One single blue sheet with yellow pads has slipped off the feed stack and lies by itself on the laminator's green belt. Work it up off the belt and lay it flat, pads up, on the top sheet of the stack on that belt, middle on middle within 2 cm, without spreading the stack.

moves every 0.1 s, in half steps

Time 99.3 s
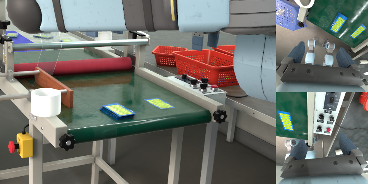C517 R567578667500600500563500577094e664549653 L480555574500600500563500577094e451527480

R500500500500500500488
R495502496
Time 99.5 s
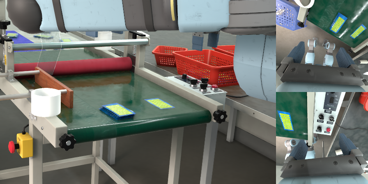C517 R566578667500600500563500577084e664549653 L480555574500600500563500577094e451527480

R489504490500504500500
R475512476500506500500
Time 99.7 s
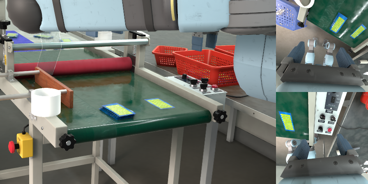C517 R565579665500600500565500576082e663550653 L480555574500600500563500577094e451527480

R458520462500510500500
R445526453500512500500
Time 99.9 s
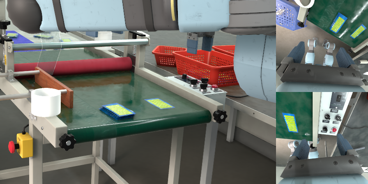C517 R559581660500600500568500573082e659553653 L480555574500600500563500577094e451527480

R437530446500512500500
R436536441500512500500
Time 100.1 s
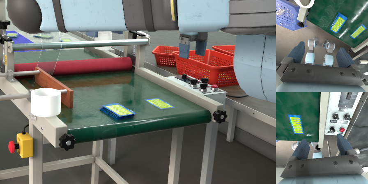C517 R554584656500600500570500571082e652556652 L480555574500600500563500577094e451527480

R436540441500514500500
R438546442500514500500
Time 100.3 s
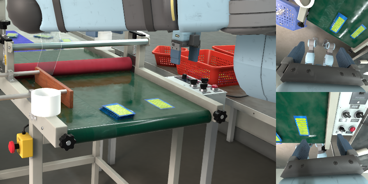C517 R547588649500600500574500567082e645561651 L480555574500600500563500577094e451527480

R439550444500514500500e438546476
R440556447499514502500
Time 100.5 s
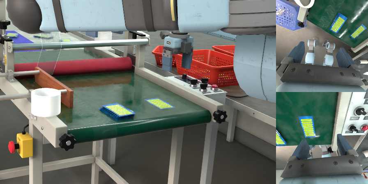C517 R538595642500600500578500562082e638565648 L480555574500600500563500577094e451527480

R443562450499512502500
R453566458500512500500
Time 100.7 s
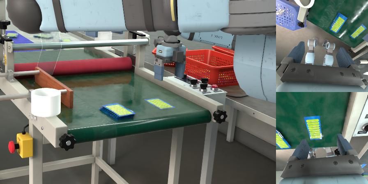C517 R532603637500600500581500558082e632570645 L480555574500600500563500577094e451527480

R463570466500512500500
R475568476502512501500
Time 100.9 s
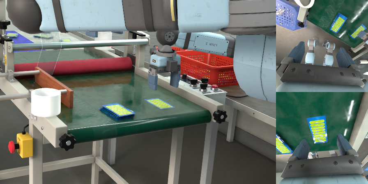C517 R529610633500600500584500554082e628573643 L480555574500600500563500577094e451527480

R484558486502510501500e489528477
R492542493499508502500
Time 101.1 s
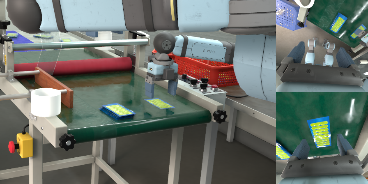C517 R527616632500600500586500551082e627577640 L480555574500600500563500577094e451527480

R499528497
R500514500500502500500
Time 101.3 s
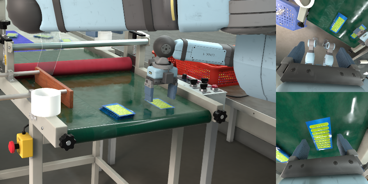C517 R527619632500600500587500550082e627578639 L480555574500600500563500577094e451527480

hold
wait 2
R500502500
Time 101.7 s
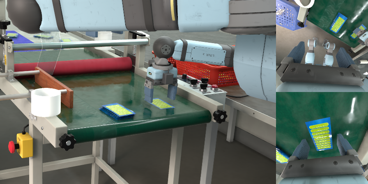C517 R527619632500600500587500550082e627578639 L480555574500600500563500577094e451527480

R500506500
R500508500
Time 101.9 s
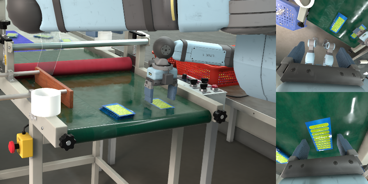C517 R527619632500600500587500550082e627578639 L480555574500600500563500577094e451527480

R500508500
R500508500
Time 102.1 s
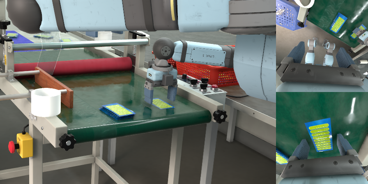C517 R527621632500600500587500550082e627578639 L480555574500600500563500577094e451527480

R500508500
R500508500
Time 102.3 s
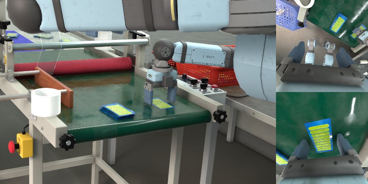C517 R527621632500600500587500550082e627579639 L480555574500600500563500577094e451527480

R500510500
R500510500
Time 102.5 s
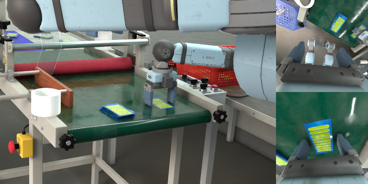C517 R527622632500600500587500550082e627579638 L480555574500600500563500577094e451527480

R500510500
R500514500
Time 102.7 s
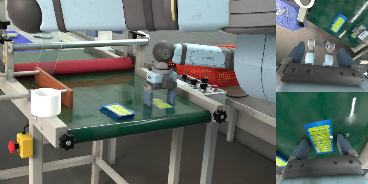C517 R527623632500600500587500550082e627579638 L481555574500600500563500577094e451527480

R500500500
hold
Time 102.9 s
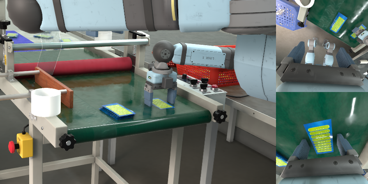C517 R527623632500600500587500550082e627579638 L481555574500600500563500577094e451527480

hold
hold
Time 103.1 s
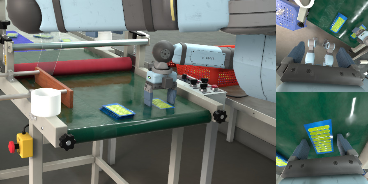C517 R527623632500600500587500550082e627579638 L480555574500600500563500577094e451527480

hold
hold
R500504500500500500477
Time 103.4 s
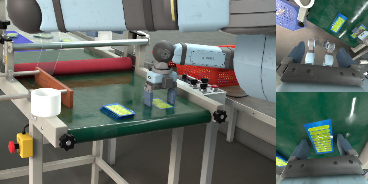C517 R527623632500600500587500550082e627579638 L480555574500600500563500577094e451527480

R500506500
hold
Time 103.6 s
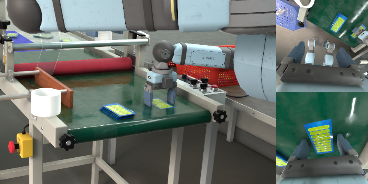C517 R527623632500600500587500550082e627579638 L480555574500600500563500577094e451527480

hold
hold
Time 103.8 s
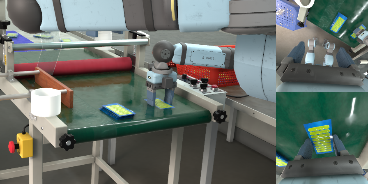C517 R527623632500600500587500550060e627579638 L481555574500600500563500577094e451527480

hold
hold
R498496499
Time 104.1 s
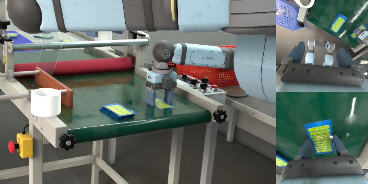C517 R527623632500600500587500550060e627579638 L481555574500600500563500577094e451527480

R496484494
R481468483
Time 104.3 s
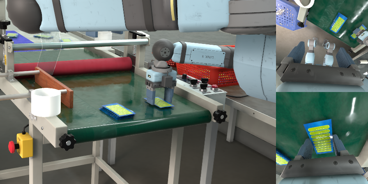C517 R526621631500600500587500550060e626578639 L480555574500600500563500577094e451527480

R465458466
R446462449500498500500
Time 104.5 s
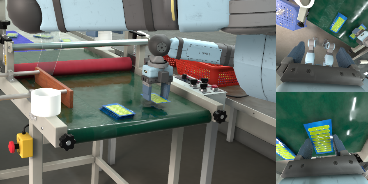C517 R521616626500600500587500550060e622578638 L481555574500600500563500577094e451527480

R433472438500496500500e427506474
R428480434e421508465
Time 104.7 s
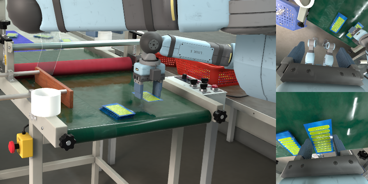C517 R514613619500600500586500551060e614578636 L480555574500600500563500577094e451527480

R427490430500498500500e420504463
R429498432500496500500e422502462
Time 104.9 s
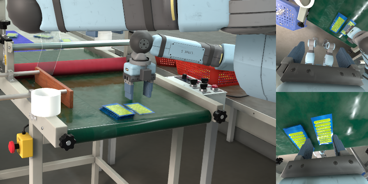C517 R507612614500600500586500552059e605579632 L480555574500600500563500577094e451527480

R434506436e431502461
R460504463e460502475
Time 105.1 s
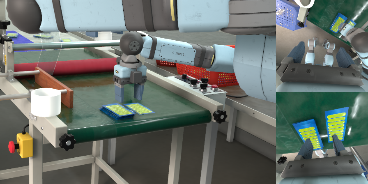C517 R499613605500600500585500553059e597579627 L480555574500600500563500577094e451527480

hold
hold
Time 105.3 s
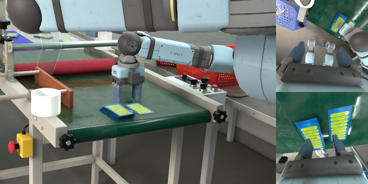C517 R498613605500600500585500553059e595579626 L480555574500600500563500577094e451527480

R508500507500500500510
R515502516
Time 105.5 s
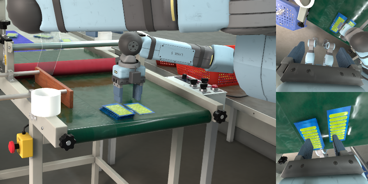C517 R499613606500600500585500553059e596579627 L480555574500600500563500577094e451527480

R530504530500502500500
R541508540
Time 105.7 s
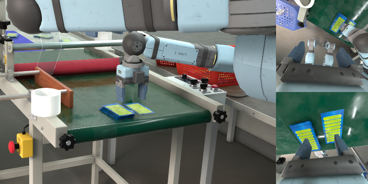C517 R502613609500600500585500552069e599579629 L480555574500600500563500577094e451527480

R540514537500502500500
R530520530
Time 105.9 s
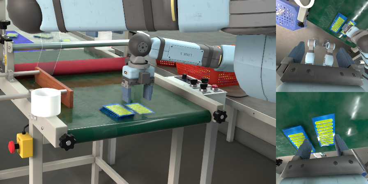C517 R507615613500600500586500552069e604579631 L481555574500600500563500577094e451527480

R515520516500502500500e521510501
R508518507
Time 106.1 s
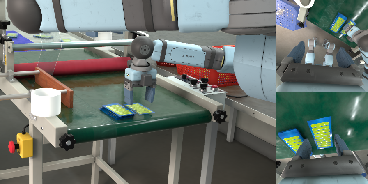C517 R509617615500600500586500551069e607580632 L480555574500600500563500577094e451527480

hold
R499502502
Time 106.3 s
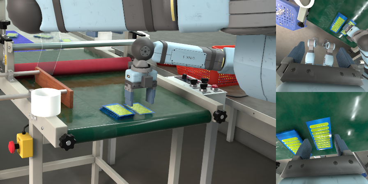C517 R509618615500600500586500551069e607580632 L480555574500600500563500577094e451527480

hold
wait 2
R500504500
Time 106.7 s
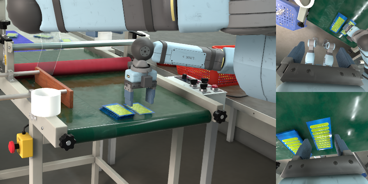C517 R509618615500600500586500551069e607580631 L480555574500600500563500577094e451527480

R500508500
R500510500
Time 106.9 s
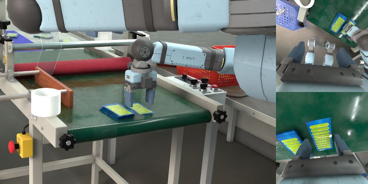C517 R509619615500600500586500551069e607581631 L480555574500600500563500577094e451527480

R500510500
R500510500
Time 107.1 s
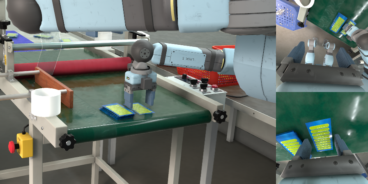C517 R509620615500600500586500551069e607581631 L480555574500600500563500577094e451527480

R500510500
R500510500
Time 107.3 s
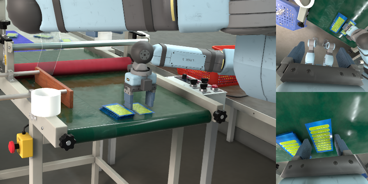C517 R509621615500600500586500551069e607581631 L480555574500600500563500577094e451527480

R500510500
R500510500
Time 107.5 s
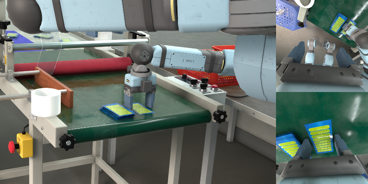C517 R509622615500600500586500551069e607581631 L480555574500600500563500577094e451527480

R500512500
R500500500
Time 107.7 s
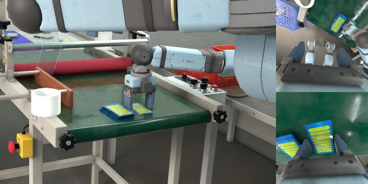C517 R509623615500600500586500551069e607581631 L481555574500600500563500577094e451527480

hold
hold
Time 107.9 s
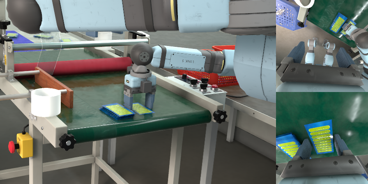C517 R509623615500600500586500551069e607581631 L480555574500600500563500577094e451527480

hold
hold
hold
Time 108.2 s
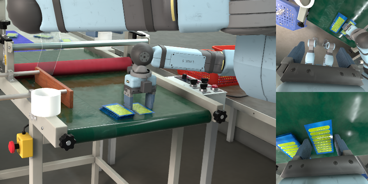C517 R509623615500600500586500551069e607581631 L480555574500600500563500577094e451527480

R500502500500500500489
R500506500
hold
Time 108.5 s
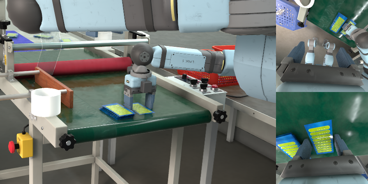C517 R509623615500600500586500551069e607581631 L480555574500600500563500577094e451527480

hold
hold
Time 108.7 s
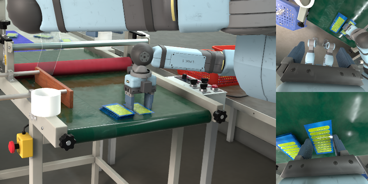C517 R509623615500600500586500551060e607581631 L481555574500600500563500577094e451527480

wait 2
R499490497
R493472491
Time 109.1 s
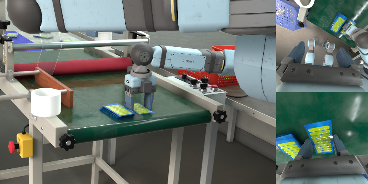C517 R509622615500600500586500551060e607581631 L480555574500600500563500577094e451528480

R470452472500498500500
R448446450
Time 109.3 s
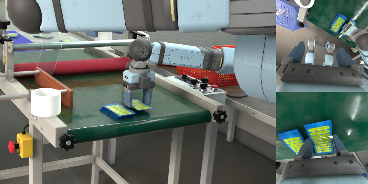C517 R506617613500600500586500551060e604580631 L481555574500600500563500577094e451527480

R435470439500498500500e428494464
R435500439500496500500e431502454
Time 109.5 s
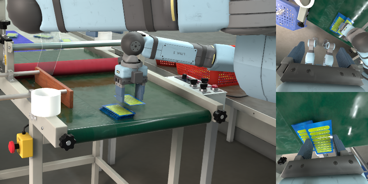C517 R499613606500600500585500552060e596578627 L481555574500600500563500577094e451527480

R456520457500496500500
R478524479
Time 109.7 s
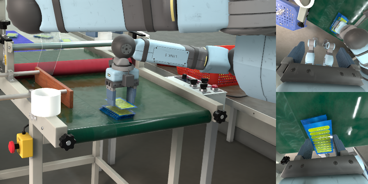C517 R493615601501600500585500553060e590579623 L480555574500600500563500577094e451527481

R494520494
R499514497
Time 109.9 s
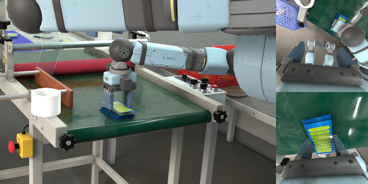C517 R492618600500600500584500553060e589579622 L480555574500600500563500577094e451527480

R500508500
R500506500
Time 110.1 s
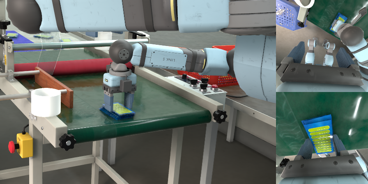C517 R492619600500600500584500554060e590580622 L480555574500600500563500577094e451527480

hold
hold
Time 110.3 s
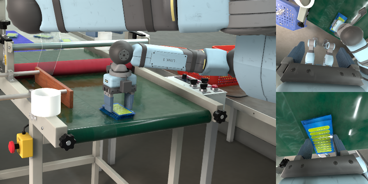C517 R492619600500600500584500554060e590580622 L480555574500600500563500577094e451527480

hold
R500500500500500500520
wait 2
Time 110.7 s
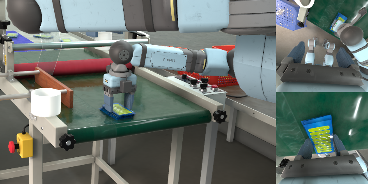C517 R492619600500600500584500554068e590580622 L480555574500600500563500577094e451527480

hold
hold
hold
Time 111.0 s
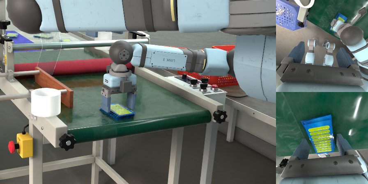C517 R492619600500600500584500554080e590580622 L480555574500600500563500577094e451527480

R500492500
R500480500
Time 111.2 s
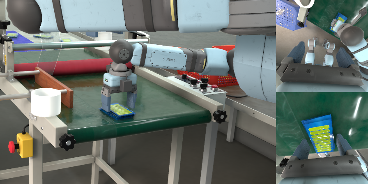C517 R492618600500600500584500554080e590580622 L480555574500600500563500577094e451528480

R499458502
R500436500
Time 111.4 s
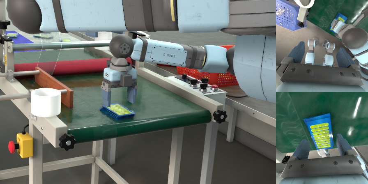C517 R492612600500600500584500554080e589578623 L480555574500600500563500577094e451528480

R500422500
R500416500e486458527
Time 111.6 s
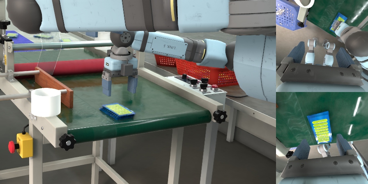C517 R492603600500600500584500554080e588575625 L480555574500600500563500577094e451528480

R500426500e487450531
R500448500e490452528
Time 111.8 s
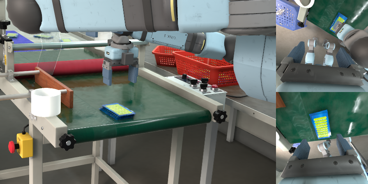C517 R492596600500600500584500553080e586569629 L480555574500600500563500577094e451528480

R500470500e495464521
hold
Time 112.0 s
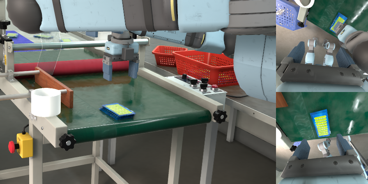C517 R492593600500600500584500554080e586565631 L480555574500600500563500577094e451527480

hold
hold
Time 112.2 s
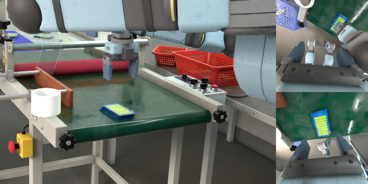C517 R492593600500600500584500554080e586565631 L480555574500600500563500577094e451528480

hold
hold
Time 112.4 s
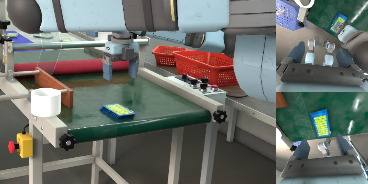C517 R492593600500600500584500554080e586565631 L480555574500600500563500577094e451527480

hold
hold
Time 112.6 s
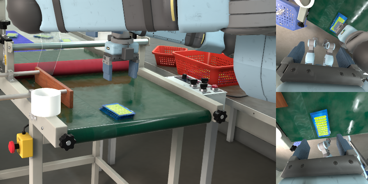C517 R492593600500600500584500554080e586565631 L480555574500600500563500577094e451527480

hold
hold
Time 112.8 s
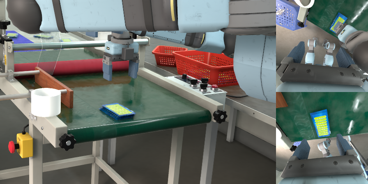C517 R492593600500600500584500554080e586565631 L480555574500600500563500577094e451527480

done
